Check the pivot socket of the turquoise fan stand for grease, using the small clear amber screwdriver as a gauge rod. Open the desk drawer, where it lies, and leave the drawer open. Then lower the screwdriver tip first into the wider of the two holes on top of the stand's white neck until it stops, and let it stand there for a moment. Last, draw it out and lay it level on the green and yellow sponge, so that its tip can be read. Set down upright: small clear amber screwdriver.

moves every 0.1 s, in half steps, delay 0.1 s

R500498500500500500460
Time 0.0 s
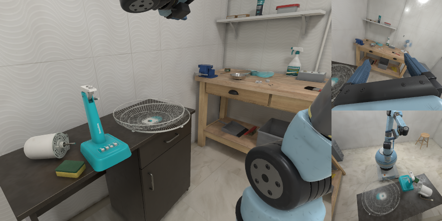C523 R525483399564507576571457444094e575457289

R502510504498502502460
R507528507495506505460
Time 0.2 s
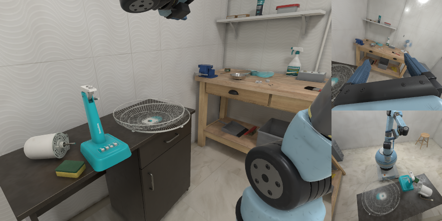C523 R525483399564507576571457444094e575457289

R514554516489512511460
R519580524484518518460
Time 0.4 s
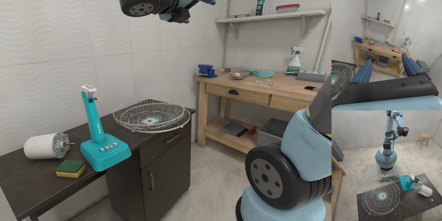C523 R526487400566511574570457443077e574456290

R522602530477526525467
R524616529472534532500
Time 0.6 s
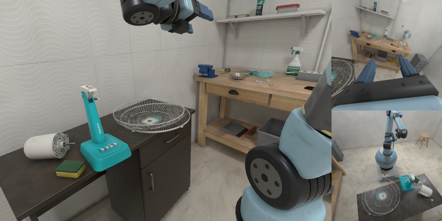C523 R528497403571521568569459441059e572454295

R524620529470540534500
R521616526470542536500
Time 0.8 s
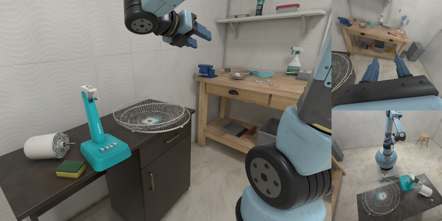C523 R531511406575536555566460436041e568452305

R519608522470542538500
R517600520472544538500
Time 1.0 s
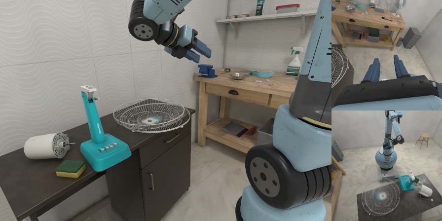C523 R533523409577552538560461430040e565450315

R514592518472546538500
R512588517474546535500
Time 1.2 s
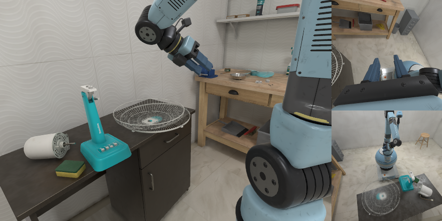C523 R535534411574565519553462424040e562449325

R510584515476546535500
R506580517476548535500
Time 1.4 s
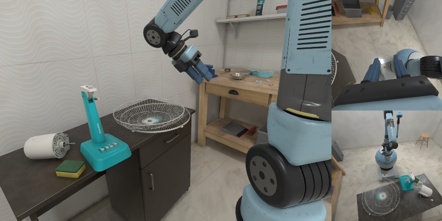C523 R536544413566575500544461419040e561449334

R506574517478548535500
R504572518478548533500
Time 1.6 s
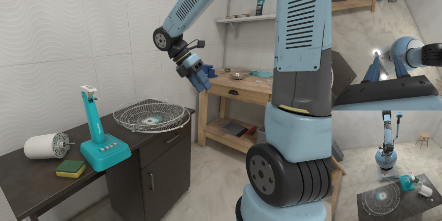C523 R537553415554582482534459416040e560450343

R504570520480550533500
R503568522480552533500e520518584
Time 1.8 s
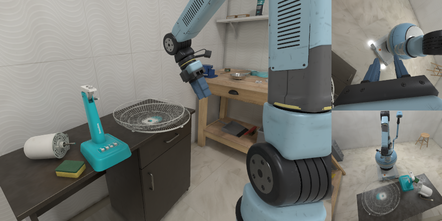C523 R537561417539586466524455414040e560451352

R503564522482552530500
R501562526482552530500
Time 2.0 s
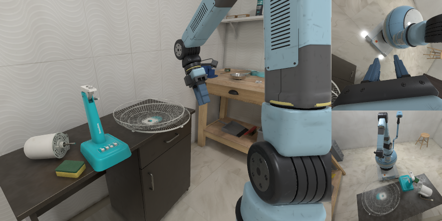C523 R537568419521586454512451414040e562453361

R499560526482554530500
R502560530483554528500
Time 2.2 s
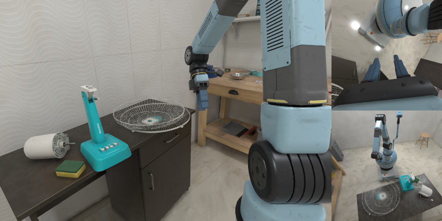C523 R537575422502584446501446416040e565455370

R500558532483554526500
R500558534483556526500
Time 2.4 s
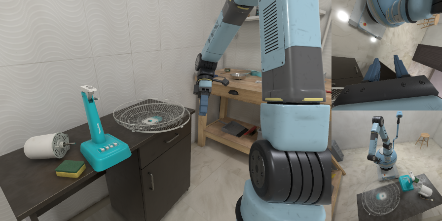C523 R537583427477578442488438422040e571461383

R503558538485556526500
R501558540485556524500
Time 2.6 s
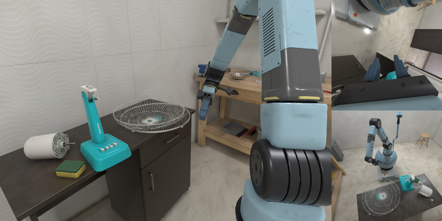C523 R537588430462573443480434428040e573463387

R501558544483556522500
R504558548485558522500
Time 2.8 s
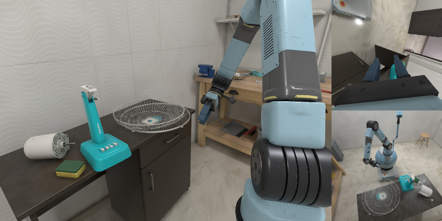C523 R537595434445566449472427437040e579467395

R506558552485558522500
R507558554484558520500
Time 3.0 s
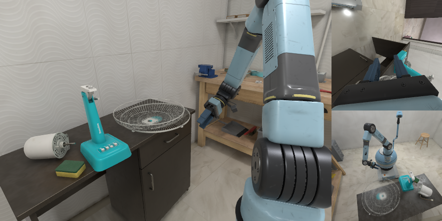C523 R538602440430558459466421449040e585473402

R507562560484558518500
R508562566484558518500
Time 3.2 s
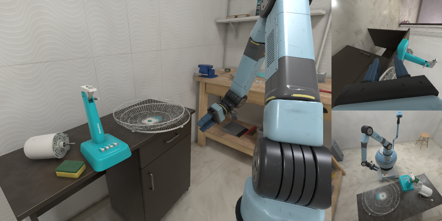C523 R538608446418550471462416462040e592480409

R511564571484560518500
R511568573486560516500
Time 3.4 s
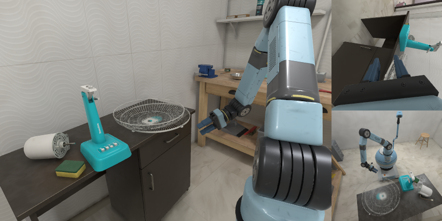C523 R539616454411543487461411476040e599487415

R514574579486560516500
R516580585484560514500
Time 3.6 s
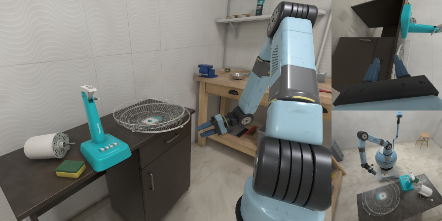C523 R541624462407537505462408490040e606495420

R508580586485556512500
R490576584487550512500
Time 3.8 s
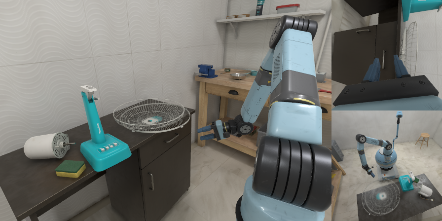C523 R543633471409533523467406504040e613506425

R467560575489542509500
R445542559491532507500
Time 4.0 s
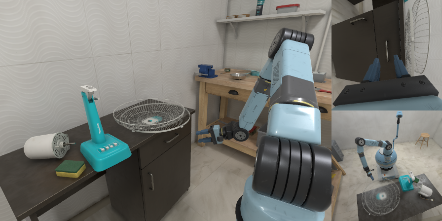C523 R541641480412531537472405514040e617516429

R443524541496520502500e479540529
R451514528e481526523
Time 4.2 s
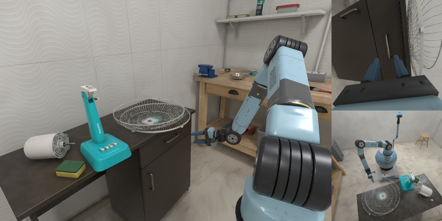C523 R535646486416530545476405520040e615522434

R470504516500502500500
R485500506
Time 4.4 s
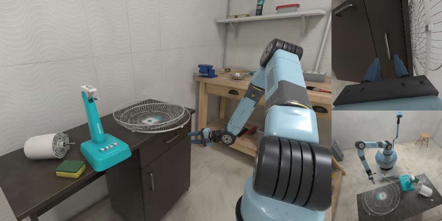C523 R531647489417531547476405520040e613525436

hold
hold
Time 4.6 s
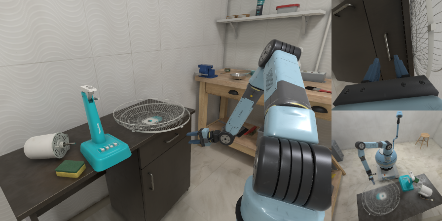C523 R530647489417531547476405520040e613526437

hold
hold
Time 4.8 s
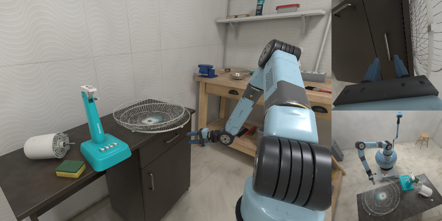C523 R530647489417531547476405520040e612526437

hold
R500494498
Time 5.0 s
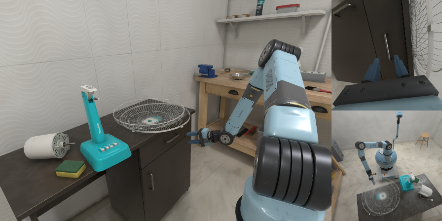C523 R530647489417531547476405520040e612526437

hold
R502494500
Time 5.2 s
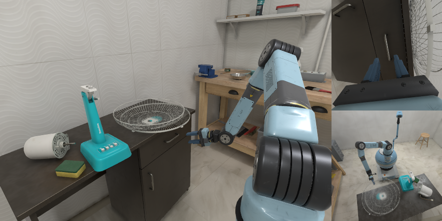C523 R530647489417531547476405520040e612526437

hold
hold
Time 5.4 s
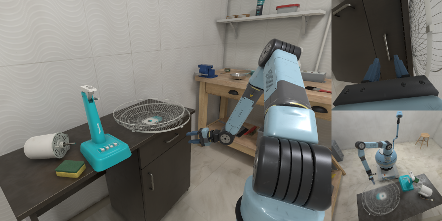C523 R530647489417531547476405520040e612526437

R485502506
R469508514
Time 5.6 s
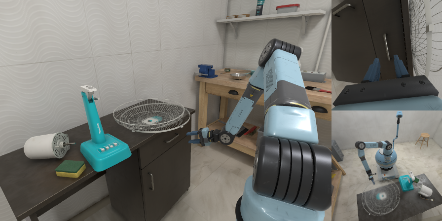C523 R530647489417531547476405520040e612525437

R451514524
R441518529
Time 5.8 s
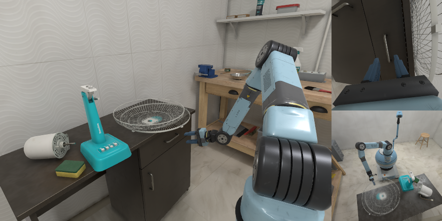C523 R524648492417530547476405520040e608528439

R435520532
R441518531e465532524
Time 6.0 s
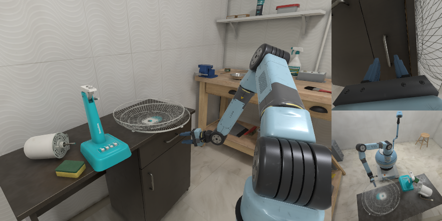C523 R518651495417531546476405520040e606530441

R449516526e470530520
R460512521e474524515
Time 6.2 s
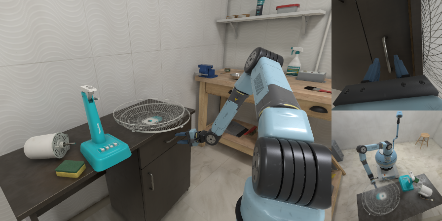C523 R512653498417530546476405520040e602533444

R466508516
R474506515
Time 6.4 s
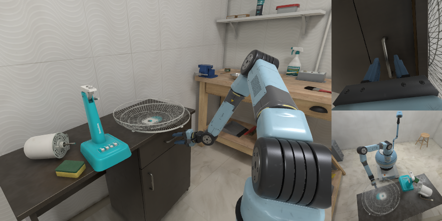C523 R508654500417530546476405520040e599536446

R485502508
hold
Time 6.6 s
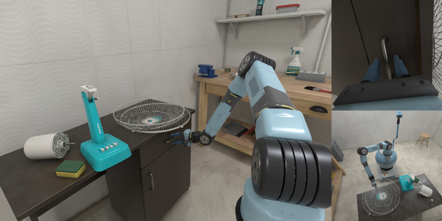C523 R505655502417530547476405520040e596538447

hold
R502498500
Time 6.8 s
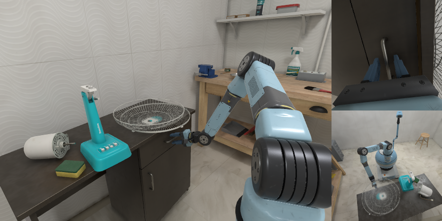C523 R505655502417530547476405520040e596538447

hold
hold
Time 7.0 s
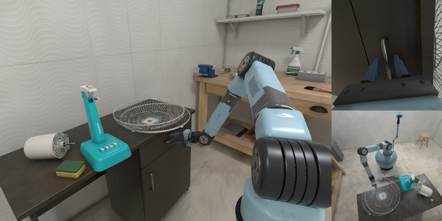C523 R505655502417531547476405520040e596538447

R500496500500500500460
hold
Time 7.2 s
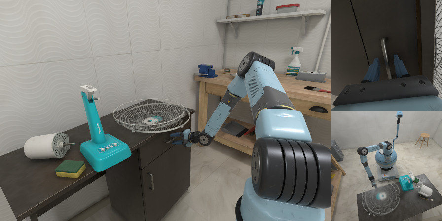C523 R505655502417531547476405520040e596538447

hold
hold
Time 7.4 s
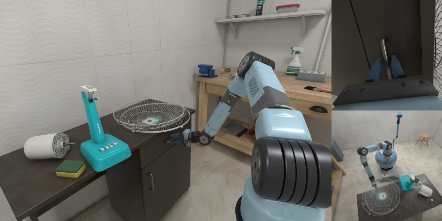C523 R505655502417531547476405520023e596538447

hold
hold
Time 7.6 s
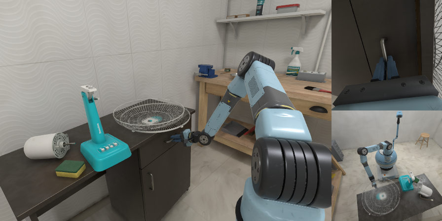C523 R505655502417530547476405520010e596538447

hold
hold
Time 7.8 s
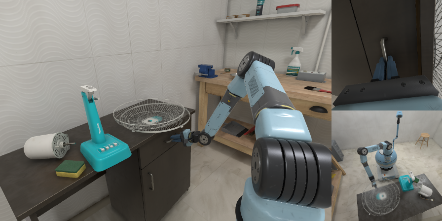C523 R505655502417530547476405520010e596538447

hold
hold
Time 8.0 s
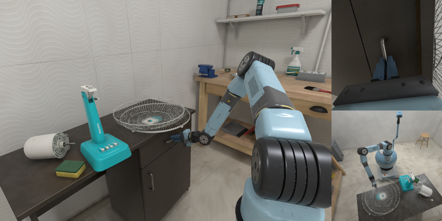C523 R505655502417530547476405519010e596538447

R513500488
R526500479
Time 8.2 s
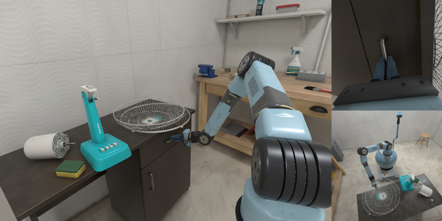C523 R505655502417530547476405519010e596538447

R544500462
R555500453e542490485
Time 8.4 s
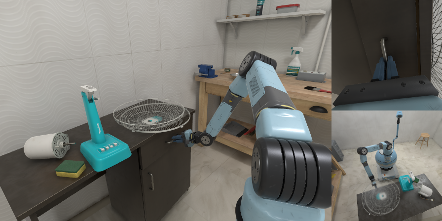C523 R508655500417530547476405519010e597537446

R568500443e552488480
R575500436e554486477
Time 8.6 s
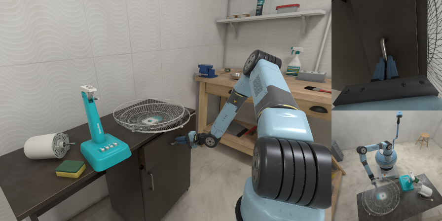C523 R514655495417530547476405519010e601536445

R578500432e555486475
R578500432e557488473
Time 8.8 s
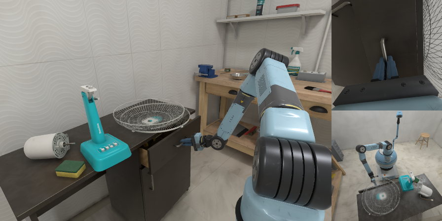C523 R522655488417530547476405519010e607534442

R580500430
R580500430
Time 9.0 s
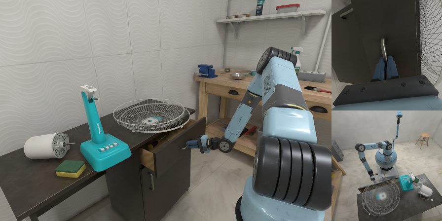C523 R530655482417530547476405519010e613533440

R578500430
R576500430
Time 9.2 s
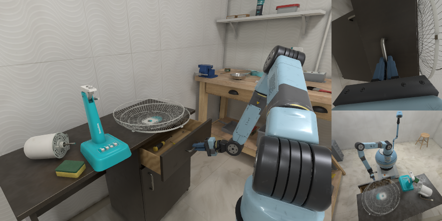C523 R538655475417530547476405519010e618532437

R576500432e556494467
R571500435e554496465
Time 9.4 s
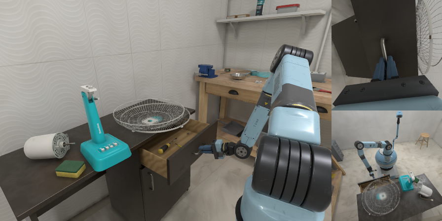C523 R547655468417530547476405519010e623530433

R561500442
R550500450
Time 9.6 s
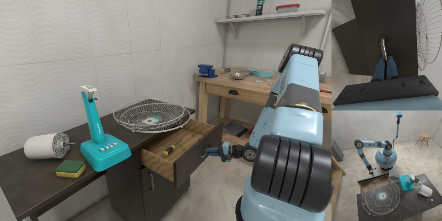C523 R555655461417530547476405519010e631529428

R538500461
R525500471
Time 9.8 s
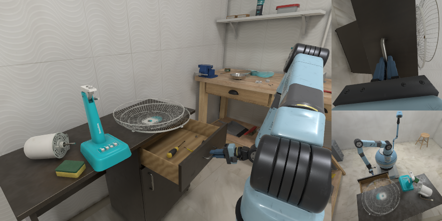C523 R559655458417530547476405519010e632529427

R512500480
hold
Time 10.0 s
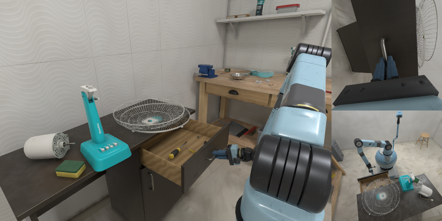C523 R561655456417530547476405519010e634529426

hold
R500498500500500500500
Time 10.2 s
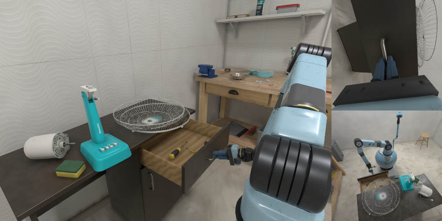C523 R561655456417530547476405519010e635529426

hold
hold
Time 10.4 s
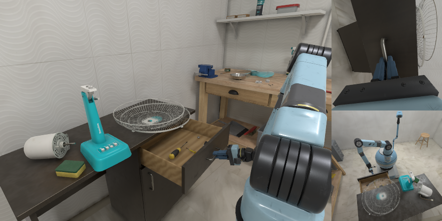C523 R561655456417530547476405519010e635529426

hold
R500498500500500500516
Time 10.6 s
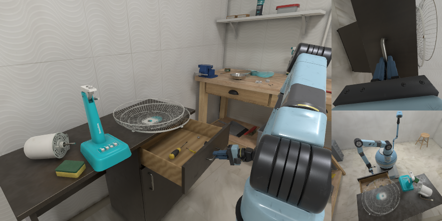C523 R561655456417530547476405519010e635529426

hold
hold
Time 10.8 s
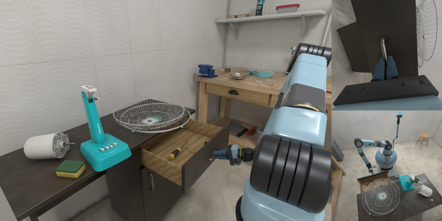C523 R561655456417530547476405519010e635529426

hold
hold
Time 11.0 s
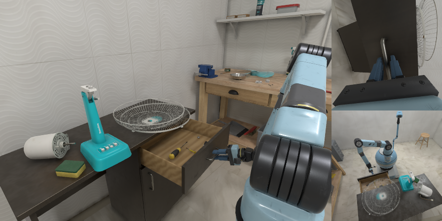C523 R561655456417530547476405519026e634529426

hold
hold
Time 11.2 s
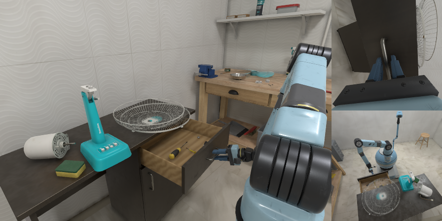C523 R561655456417530547476405519026e634529426

hold
R514492484498500500519
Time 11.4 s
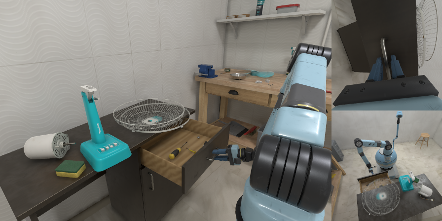C523 R561655456417530547476405519026e634529426

R526484469498498500500
R532462462498484498500
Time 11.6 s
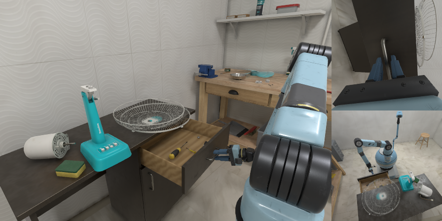C523 R563654454417531547476405520026e635528425

R526442465495468495500
R515430474493454489500
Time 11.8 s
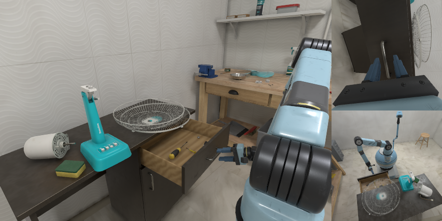C523 R566650450414532540474405519042e635524422

R506426481490444483500
R502428484489442477500
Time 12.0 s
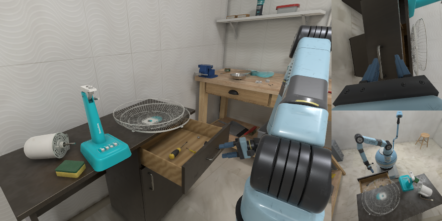C523 R567642447410537523466407516045e629513420

R504434485489444473500
R505440489490446471500
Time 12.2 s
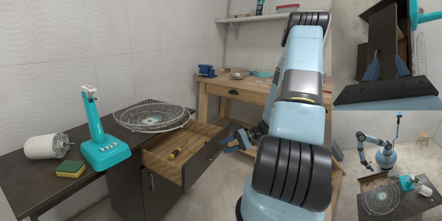C523 R568635446411546503455412512045e618502419

R501444494494446466500
R494450503497448462500
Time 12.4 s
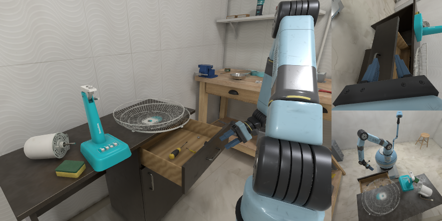C523 R568628444421558480441419502045e602490417

R483458512501452460500
R475474523507454457500
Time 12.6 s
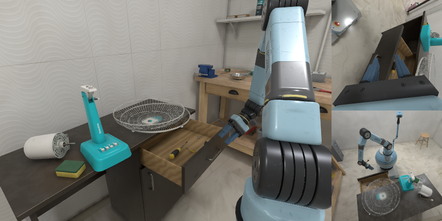C523 R568624445431566470433426493045e596487416

R470490534511456456500
R467504540515458456500
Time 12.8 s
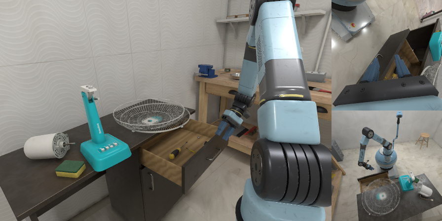C523 R565622448448577462424438480045e585483414

R465512545521460455500
R460516549525462457500
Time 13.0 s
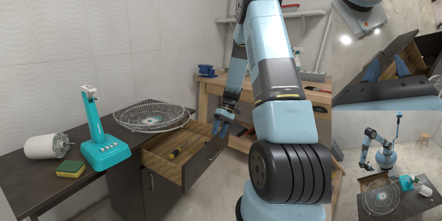C523 R560624454472588461419457461045e568480414

R456518554529466458500
R452518556532470462500
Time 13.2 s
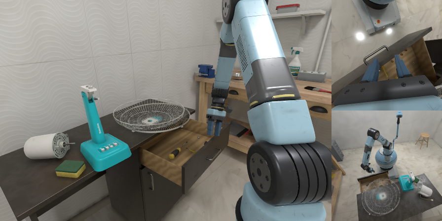C523 R557625458486593466419469450045e563480413

R452518556532472468500
R459514547526480479500
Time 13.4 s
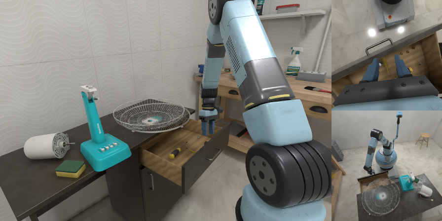C523 R552627464502597476422486439045e552481412

R468508534519488488500
R484502518511494493500
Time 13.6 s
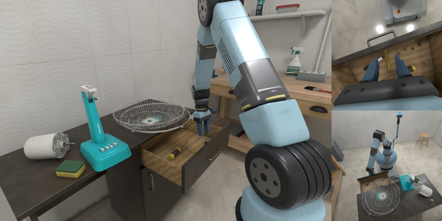C523 R548629469510598484426496433045e544482412

hold
hold
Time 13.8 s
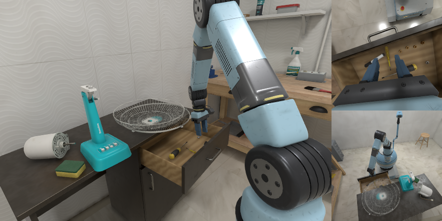C523 R547629470512598487427500432045e540482411

R502514500500500500481
R502532500498500500500
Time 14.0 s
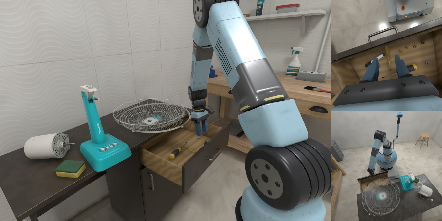C523 R547630470512598488427500432045e540482411

R504554500498500498500
R506568497498500496500
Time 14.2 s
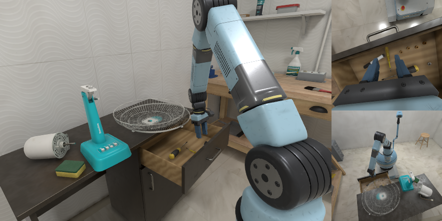C523 R547636470513598486427500432035e539486416

R505576495496500497500
R505576495496500497500
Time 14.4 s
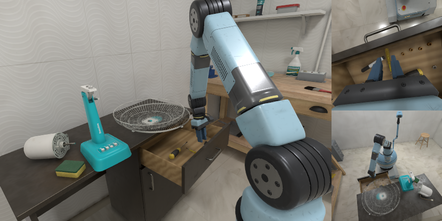C523 R548643470514598485427500432026e538489418

R506568497
R504556500
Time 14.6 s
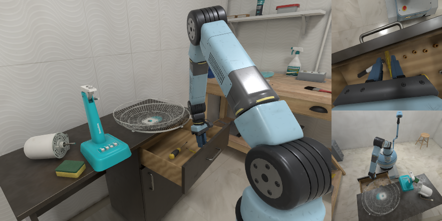C523 R548651469515597483427500432026e536496423

R504544498
R502538498
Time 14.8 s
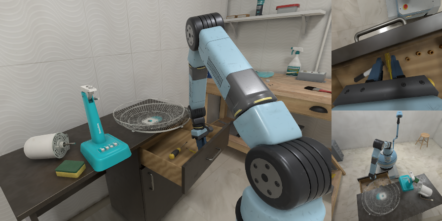C523 R549657470515597484427500432026e536500427

R502534498
R502532500
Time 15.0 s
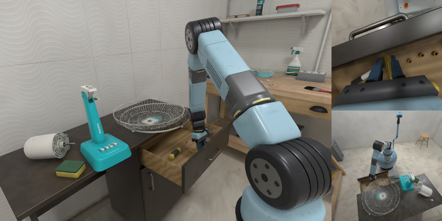C523 R549661469515597484427500432026e535504429

R502530498
R500524500
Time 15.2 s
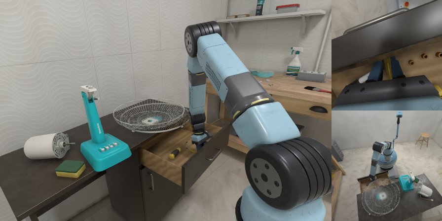C523 R549665469515597483427500432026e535507431

R500512500
hold
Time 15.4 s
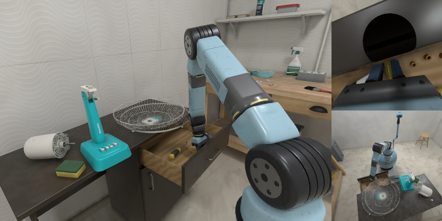C523 R549668469515597484427500432026e535509433

hold
hold
R500498498500500500474
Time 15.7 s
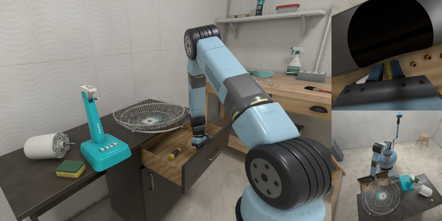C523 R549668469515597484427500432026e535509433

hold
hold
R502496500
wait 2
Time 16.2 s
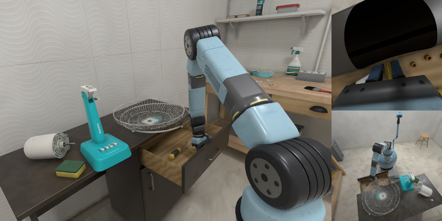C523 R549668469515597484427500432026e535509433

hold
hold
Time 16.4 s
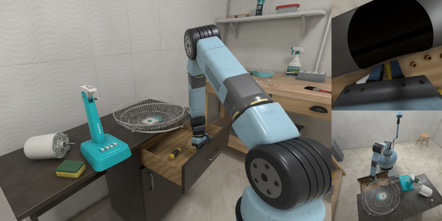C523 R549668469515597484427500432020e535509433

hold
hold
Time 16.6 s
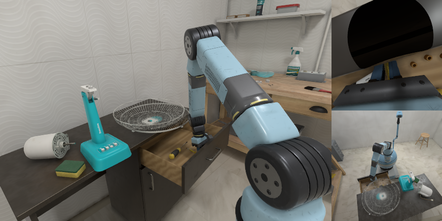C523 R549668469515597484427500432016e535509433

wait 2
R500480500
R500460500
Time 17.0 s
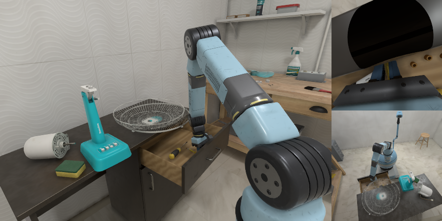C523 R549668469515597484427500432016e535509433

R500436500
R502422500e499448462
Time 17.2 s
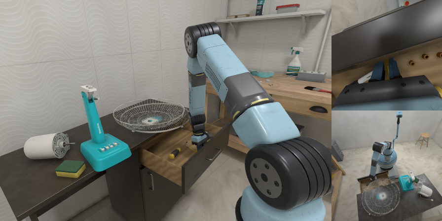C523 R549664469515598484427500432016e535506431

R502414496498502500500e503444457
R501412494494506501500
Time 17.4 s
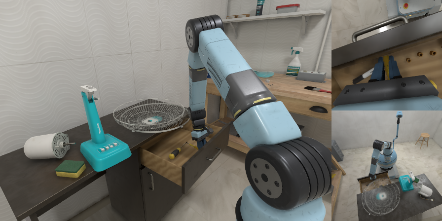C523 R549656469515598484427500432016e535500427

R505410491490514503500
R506408485486520504500
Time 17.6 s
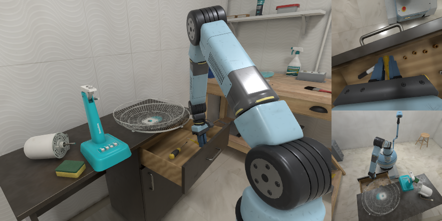C523 R549647469515597482425499433016e537494422

R504404469481526506500
R500398452477532507500
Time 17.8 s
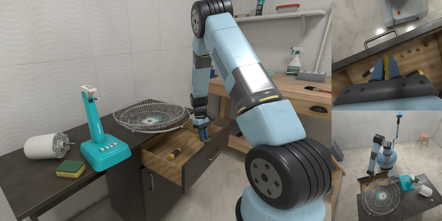C523 R550637467512597477421495439016e540489418

R498394438475538507500
R492392433473540507500
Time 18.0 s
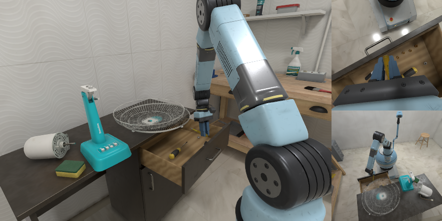C523 R550626462506595468414488450016e544483413

R478392434471544510500
R458394439469548510500
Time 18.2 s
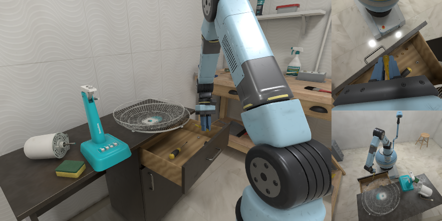C523 R549615455498591459408482464016e547477407

R435400447467550510500
R416410456469552510500
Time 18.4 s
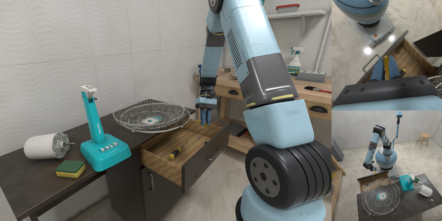C523 R544604449487586451404476483016e549472401

R403420465469554510500
R396428474471554510500
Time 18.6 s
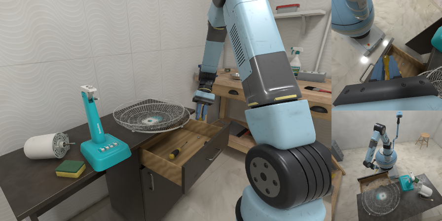C523 R536594444474580446404472504016e550469397

R393434481471554510500
R391436481473556507500
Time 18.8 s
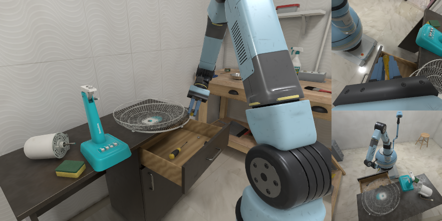C523 R525586441461573444408471526016e550467393

R391438483475556507500
R391438485477556507500
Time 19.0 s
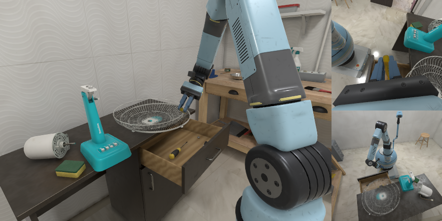C523 R513580439448566446416472547016e549465389

R390438487477558507500
R390438487479558507500
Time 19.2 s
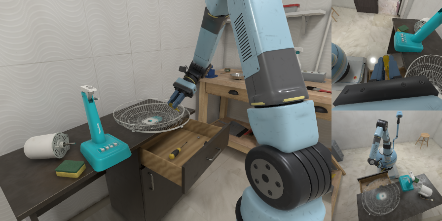C523 R501573438436560452428475565016e549462384

R390438487481558506500
R390436489481556506500
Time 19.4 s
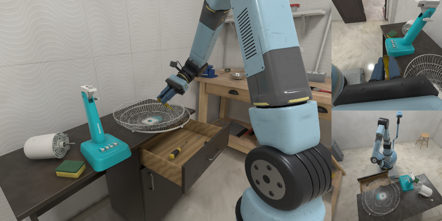C523 R489567437426555462444480581016e549459377

R392436489483554506500
R392438489484552504500
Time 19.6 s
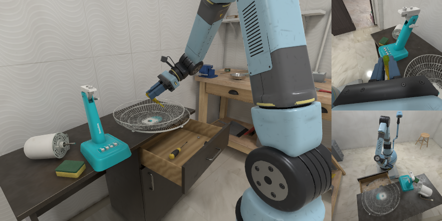C523 R477560435418552475462485591016e549457370

R394438489486550504500
R398440488486546504500
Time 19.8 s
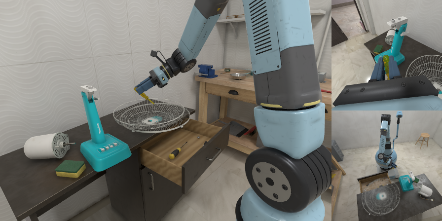C523 R466553434414549487480490598016e550454362

R408446487488538503500
R422454489492530501500
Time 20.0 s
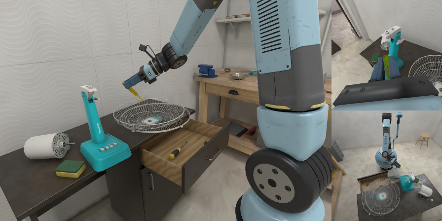C523 R455547433412548499497495600016e550453356

R443466493496520500500
R461476495498512500500
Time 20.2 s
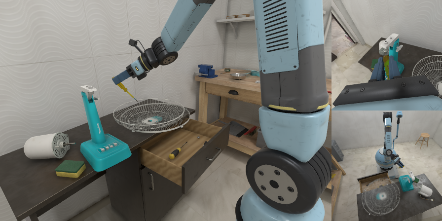C523 R446542432412547508508499600016e551452352

R480488498498508500500
R494494497
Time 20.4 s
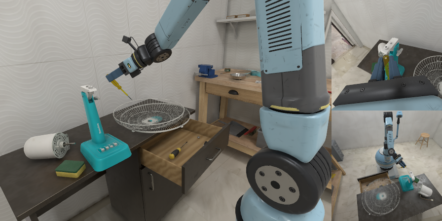C523 R441540432413547511513500599016e550452351

hold
hold
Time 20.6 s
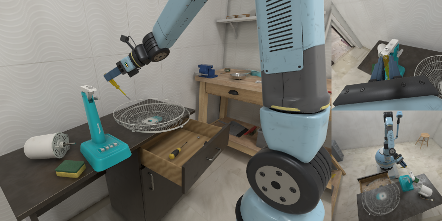C523 R440539432413547512514500599016e550452351

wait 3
R502498500
hold
hold
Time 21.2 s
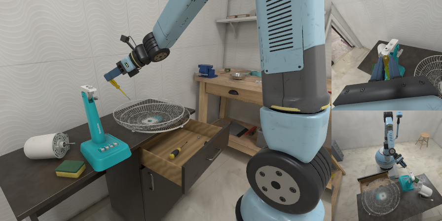C523 R441539432413547512514500599016e550452351

hold
R496490500501500506500
R490480501502498514500
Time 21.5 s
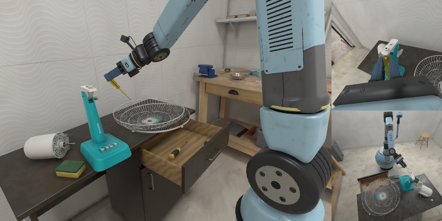C523 R441539432413547512514500599016e550452351

R482468500502500520500
R478458501503500526500
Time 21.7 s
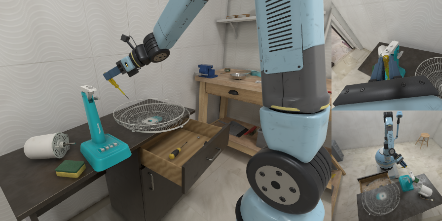C523 R440538432411543512514500599016e550452351

R474450501506500532500
R474446505506500535500
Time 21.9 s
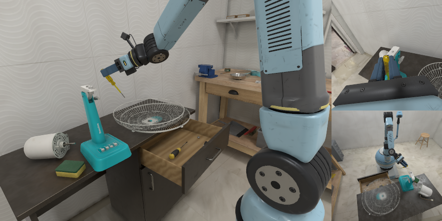C523 R437534432407535513514500599016e550452352

R472446503505500538500
R474446503505500538500
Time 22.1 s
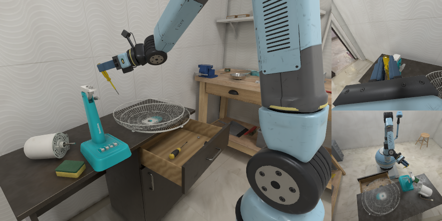C523 R434528432403522513514500599016e549452353

R474444503505500538500
R474444503504500536500
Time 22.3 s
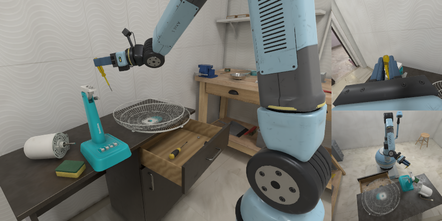C523 R431523433401509514514500599016e547453355

R474450503504500534500
R476456501506500532500
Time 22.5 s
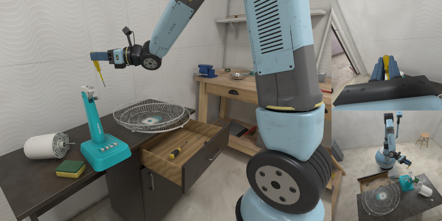C523 R428517433401496514514500599016e545454357

R472480503505500524500
R470500504502500514500
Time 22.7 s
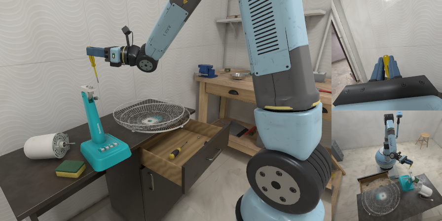C523 R426512434402484514514500599016e542455359

R474514503
R480514500
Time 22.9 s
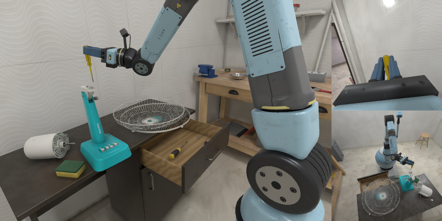C523 R422512434403479513514500599016e539456362

R488510499
hold
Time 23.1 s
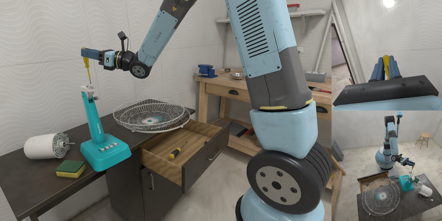C523 R420514435403478514514500599016e537457364

hold
hold
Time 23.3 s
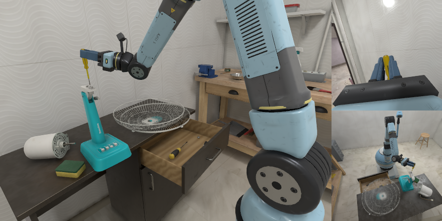C523 R419515435403478513514500599016e536458365

R502498500
R500504500
R500508500
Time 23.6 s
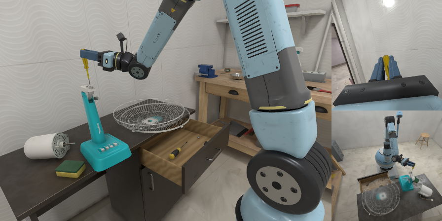C523 R419515435403478513514500599016e536458365

R500508498
R502508498
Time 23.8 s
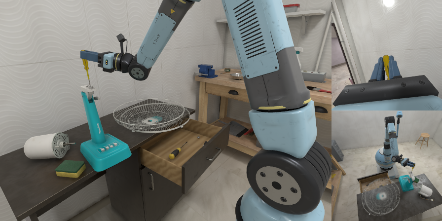C523 R419516435403478513514500599016e536458365

R502508498
R502508500
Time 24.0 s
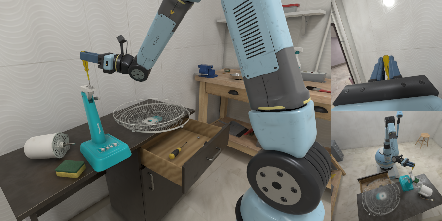C523 R419517435403478513514500599016e535458366

R500508500
R500508500
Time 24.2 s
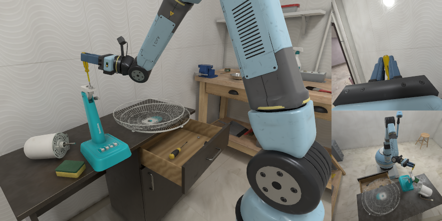C523 R419518435403478513514500599016e535458366

R502506498
R502506498
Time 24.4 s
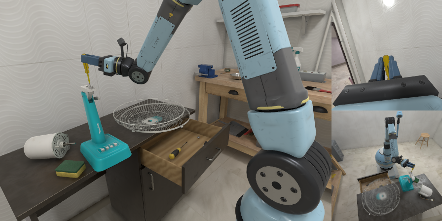C523 R419520435403478513514500599016e534459367

R500508498
R500510498
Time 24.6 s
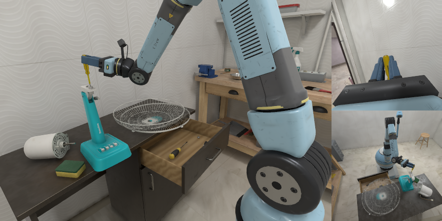C523 R419521435403478513514500599016e534459368

R502508500
R502508500
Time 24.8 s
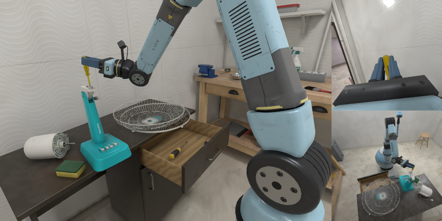C523 R419522434403478513514500599016e533460368

R500508500
R500508498
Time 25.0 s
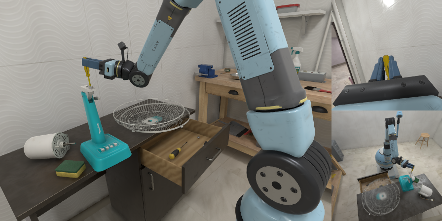C523 R419523435403478513514500599016e533460369

R502506498
R500496500
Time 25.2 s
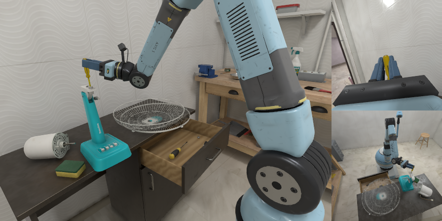C523 R419524435403478513514500599016e532460369

hold
hold
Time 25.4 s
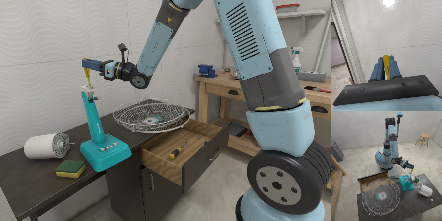C523 R419524435403478513514500599016e532460369

R502498498
hold
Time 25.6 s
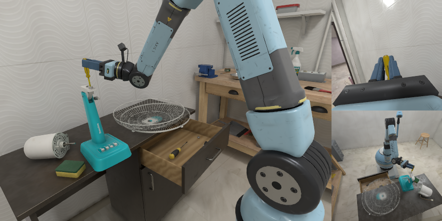C523 R419524435403478513514500599016e532460369

hold
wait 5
R502496498500500500540
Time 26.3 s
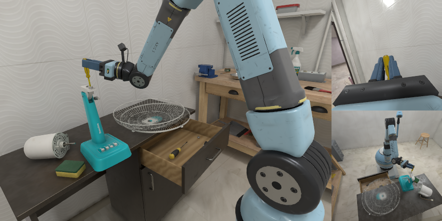C523 R419524435403478513514500599016e533460369

R502496498500500500540
R500496500500500500540
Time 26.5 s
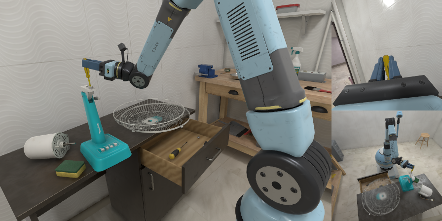C523 R419524434403478513514500599021e533460369

R500498500500500500535
hold
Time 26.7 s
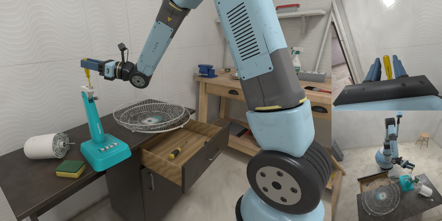C523 R419524435403478513514500599039e533460369

hold
hold
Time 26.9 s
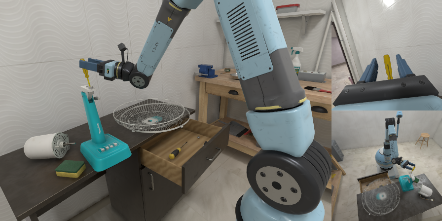C523 R419524435403478513514500599057e533460369

hold
hold
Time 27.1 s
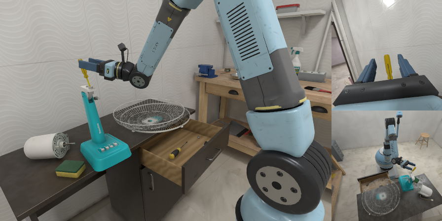C523 R419524435403478513514500599060e533460369

hold
hold
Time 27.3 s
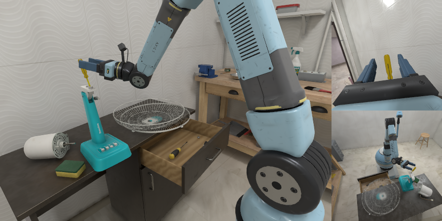C523 R419524435403478513514500599060e533460369

hold
hold
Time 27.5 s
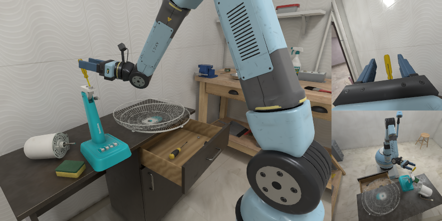C523 R419524435403478513514500599060e533460369

hold
hold
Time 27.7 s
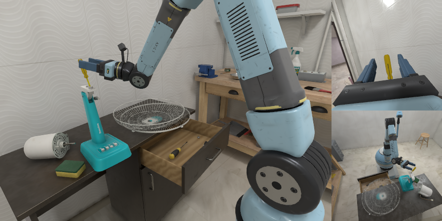C523 R419524435403478513514500599060e533460369

hold
hold
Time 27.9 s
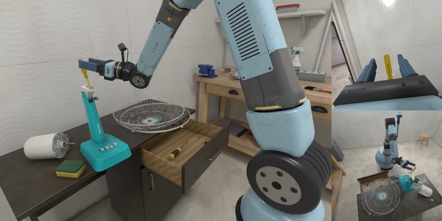C523 R419524435403478513514500599060e533460369

hold
hold
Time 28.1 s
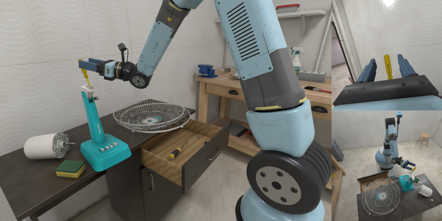C523 R419524435403478513514500599060e533460369

hold
hold
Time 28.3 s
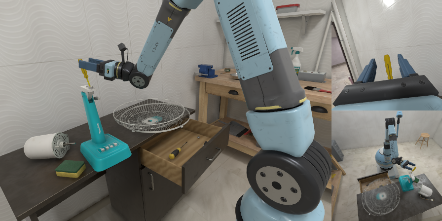C523 R419524435403478513514500599060e533460369

hold
hold
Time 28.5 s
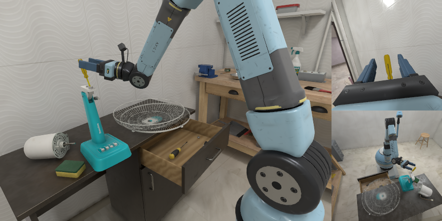C523 R419524435403478513514500599060e533460369

hold
hold
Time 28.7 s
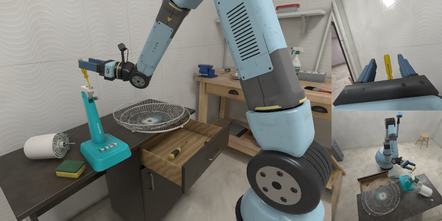C523 R419524435403478513514500599060e533460369

hold
R494502501500500504480
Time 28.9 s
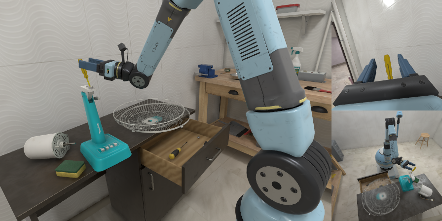C523 R419524435403478513514500599060e533460369

R488510501501500506500
R486512502499500506500
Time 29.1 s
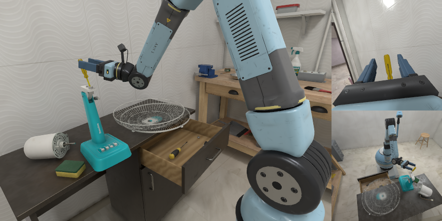C523 R418525435404476513514500599054e532461370

R490508501499500506500
hold
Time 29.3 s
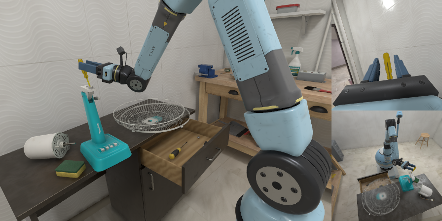C523 R417526435404474513514501599040e530462372

hold
R502496498
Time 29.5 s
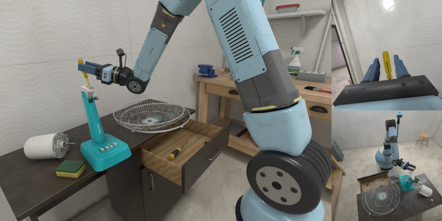C523 R416527435405473513514501599040e528463373

hold
R502498498500500500460
hold
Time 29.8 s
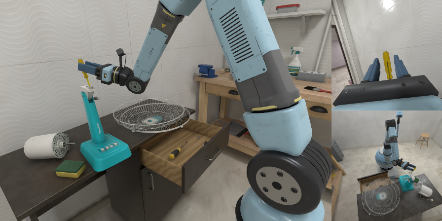C523 R416527435405474513514501599040e528463373

hold
R500496500
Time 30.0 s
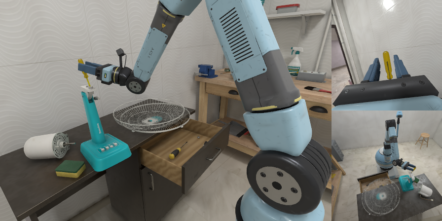C523 R416527435405474513514501599030e528463373

hold
hold
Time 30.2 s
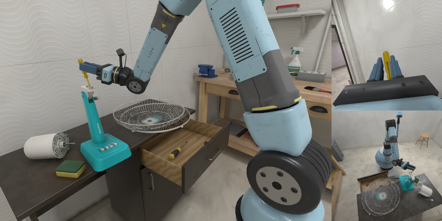C523 R416527435405474513514501599018e528463373

hold
hold
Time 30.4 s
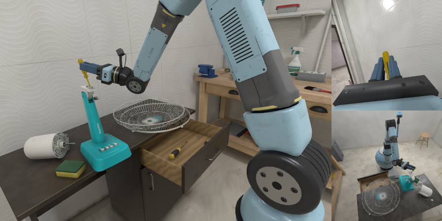C523 R416527435404474513514501599016e528463373

R500484500
R498472500
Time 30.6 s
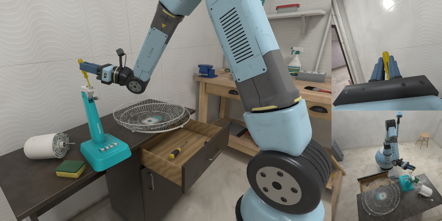C523 R416527435404474513514501599016e528463373

R496464498
R496464498
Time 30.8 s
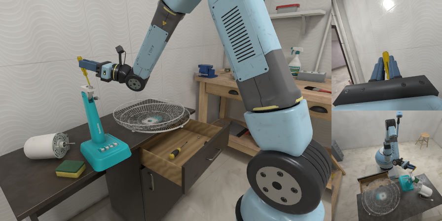C523 R416523435404474513514501599016e529462372

R496464498
R494464499
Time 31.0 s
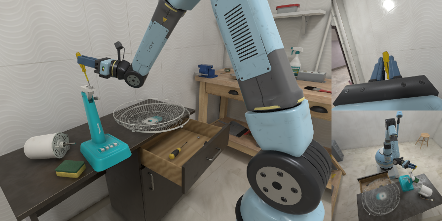C523 R415520435405474513514501599016e531461370

R487460490500498498500
R475464477497494494500
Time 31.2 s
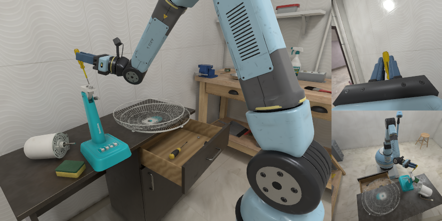C523 R414516435404474513514501599016e532460369

R456500451490486481500
R441542427484476468500
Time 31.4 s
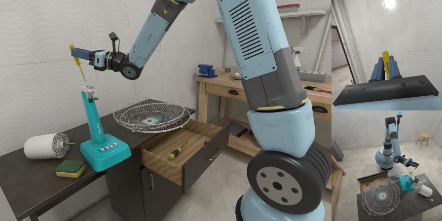C523 R411513432403477511510502599016e533459367

R437560417483474458500
R442566422482474452500
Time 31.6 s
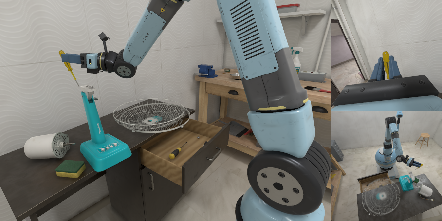C523 R404520423400491502501508600016e532459366

R451568427484478448500
R458574439485482445500
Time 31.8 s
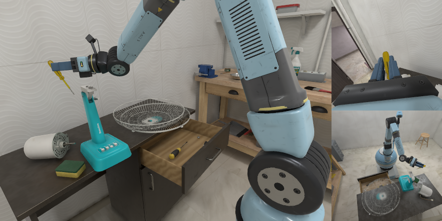C523 R397527415401509493494515599016e531459365

R467580448489486443500
R473588457493490442500
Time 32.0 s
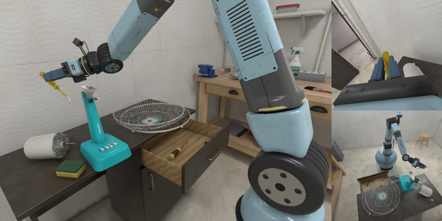C523 R393536409405529486492522597016e529460365

R482594466499494442500
R487602473503498441500e435520480
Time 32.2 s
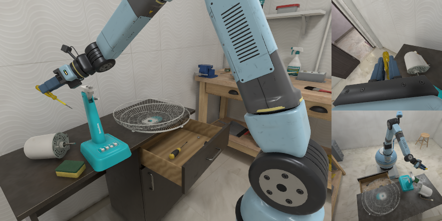C523 R390549404417552482495526597016e522463365

R494610481509504442500
R498620486515506444500
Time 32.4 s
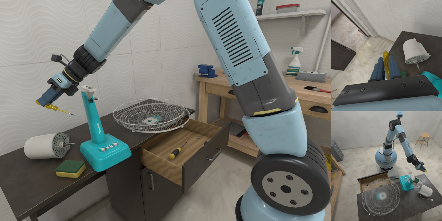C523 R389557402426565482499525597016e518464364

R503626494518508451500
R503630494521510459500
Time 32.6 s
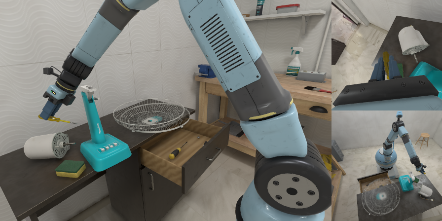C523 R389571401440579489506518598016e509467360

R504626498520508469500
R502618496517506478500
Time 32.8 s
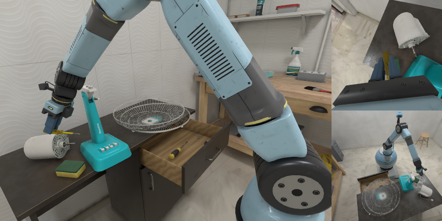C523 R389585401452587497511510599016e499472356

R502602500512504486500
R502582498509502493500
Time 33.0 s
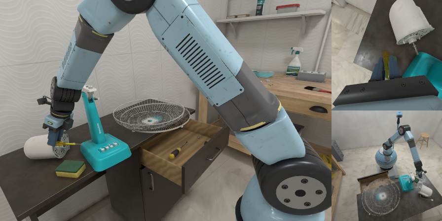C523 R389598401458591503513503599016e491477353

R504562502
R502544498
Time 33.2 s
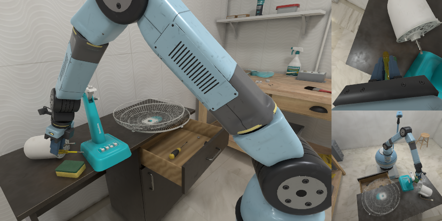C523 R389606401460591505514500599016e486481352

R502522500
hold
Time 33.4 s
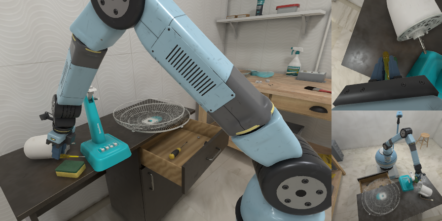C523 R389611401460591506514500599016e484483353

hold
R502496498
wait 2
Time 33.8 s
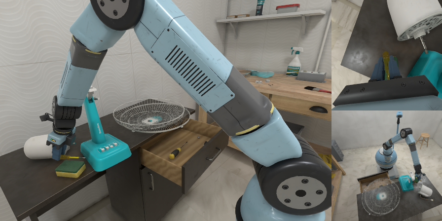C523 R389611401460591506514500599016e484483354

hold
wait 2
R502510498
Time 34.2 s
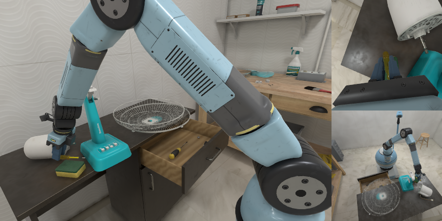C523 R389611401460591505514500599016e484483354

R504524498
R504528500
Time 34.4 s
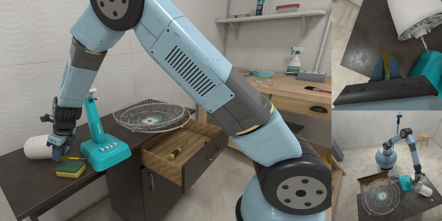C523 R389613400460591505514500599016e483484354

R502524500
R502520498
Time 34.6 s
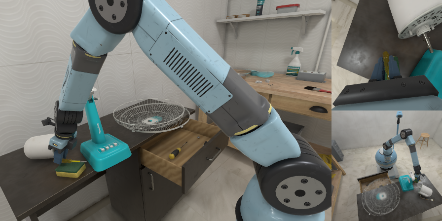C523 R389616401460591506514500599016e482485355

R502516498
R500506500
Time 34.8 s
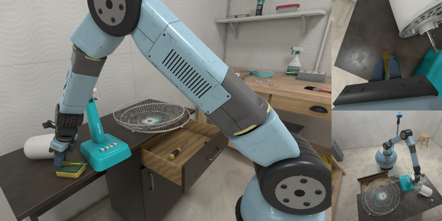C523 R389619400460591505514500599016e481486356

R500500500
hold
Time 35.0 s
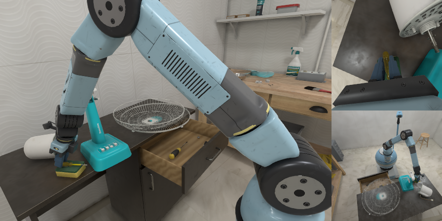C523 R389619400460591505514500599016e481487357

hold
R500498500500500500513
hold
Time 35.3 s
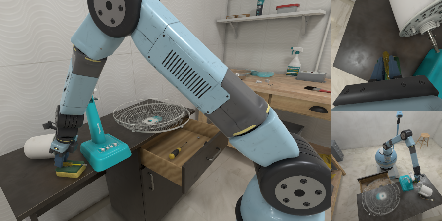C523 R389619400460591505514500599016e481487357

hold
hold
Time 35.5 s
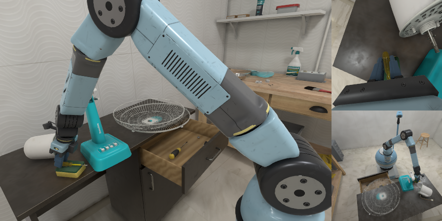C523 R389619400460591505514500599029e481487357

hold
hold
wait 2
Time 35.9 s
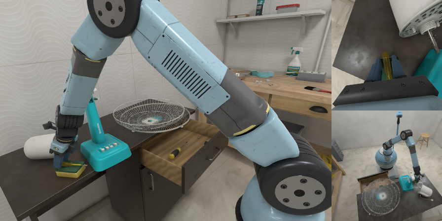C523 R389619400460591505514500599029e481487357

R502478498500500500540
R502458498500500500540
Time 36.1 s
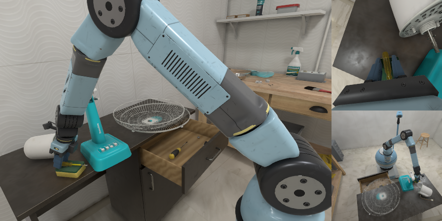C523 R389619400460591505514500599029e481487357

R505434495500500500540
R509418491500500500540
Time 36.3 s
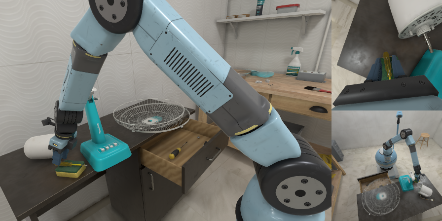C523 R389614400460591505514500599035e482485355

R522402483502500500540
R529402474500500498540
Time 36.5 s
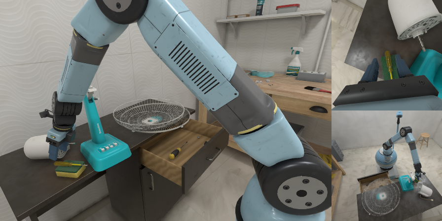C523 R391604399460591506514500599053e486481352

R533406472500500500537
R531418474
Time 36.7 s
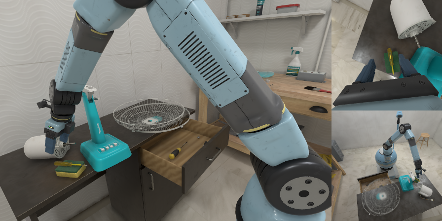C523 R394594396460591505514500599071e492475347

R526436479
R516458486
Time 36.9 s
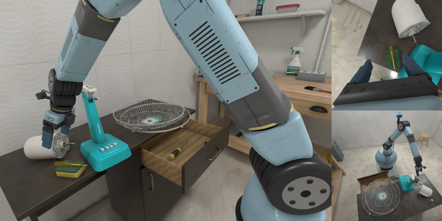C523 R397586393459591506514500599089e498470343

R507478493
R504490498
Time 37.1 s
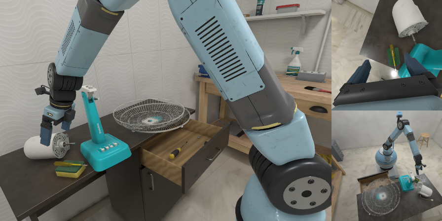C523 R399582392460591506514500599094e502468341

hold
hold
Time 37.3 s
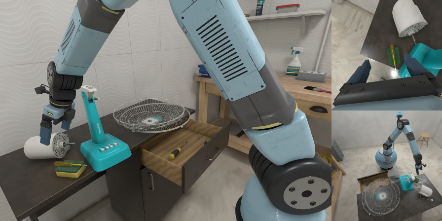C523 R399582392460591506514500599094e502467340

hold
hold
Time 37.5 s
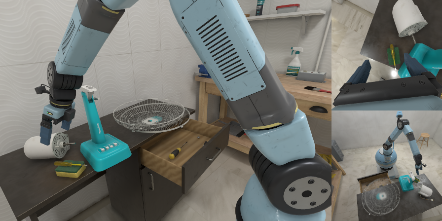C523 R399582392460591506514500599094e502467340

hold
hold
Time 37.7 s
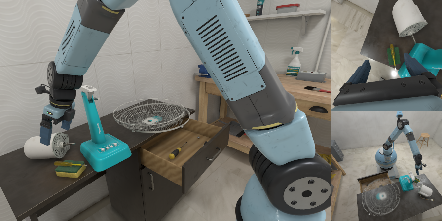C523 R399582392460591506514500599094e502467340

hold
hold
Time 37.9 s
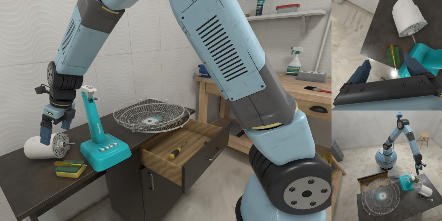C523 R399582392460591506514500599094e502467340

hold
hold
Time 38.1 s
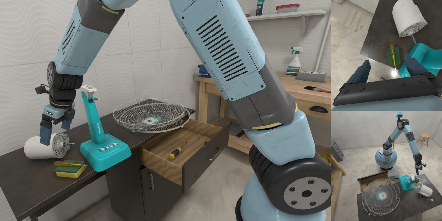C523 R399582392460591506514500599094e502467340

hold
hold
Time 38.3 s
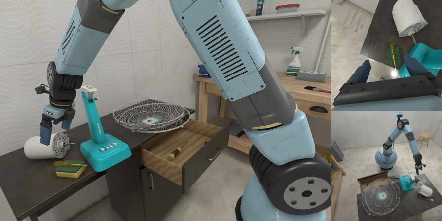C523 R399582392460591506514500599094e502467340

hold
hold
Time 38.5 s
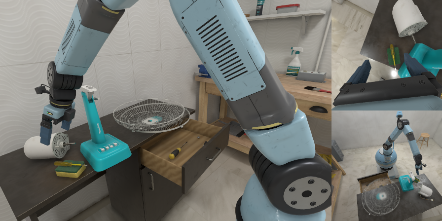C523 R399582392460591506514500599094e502467340

done
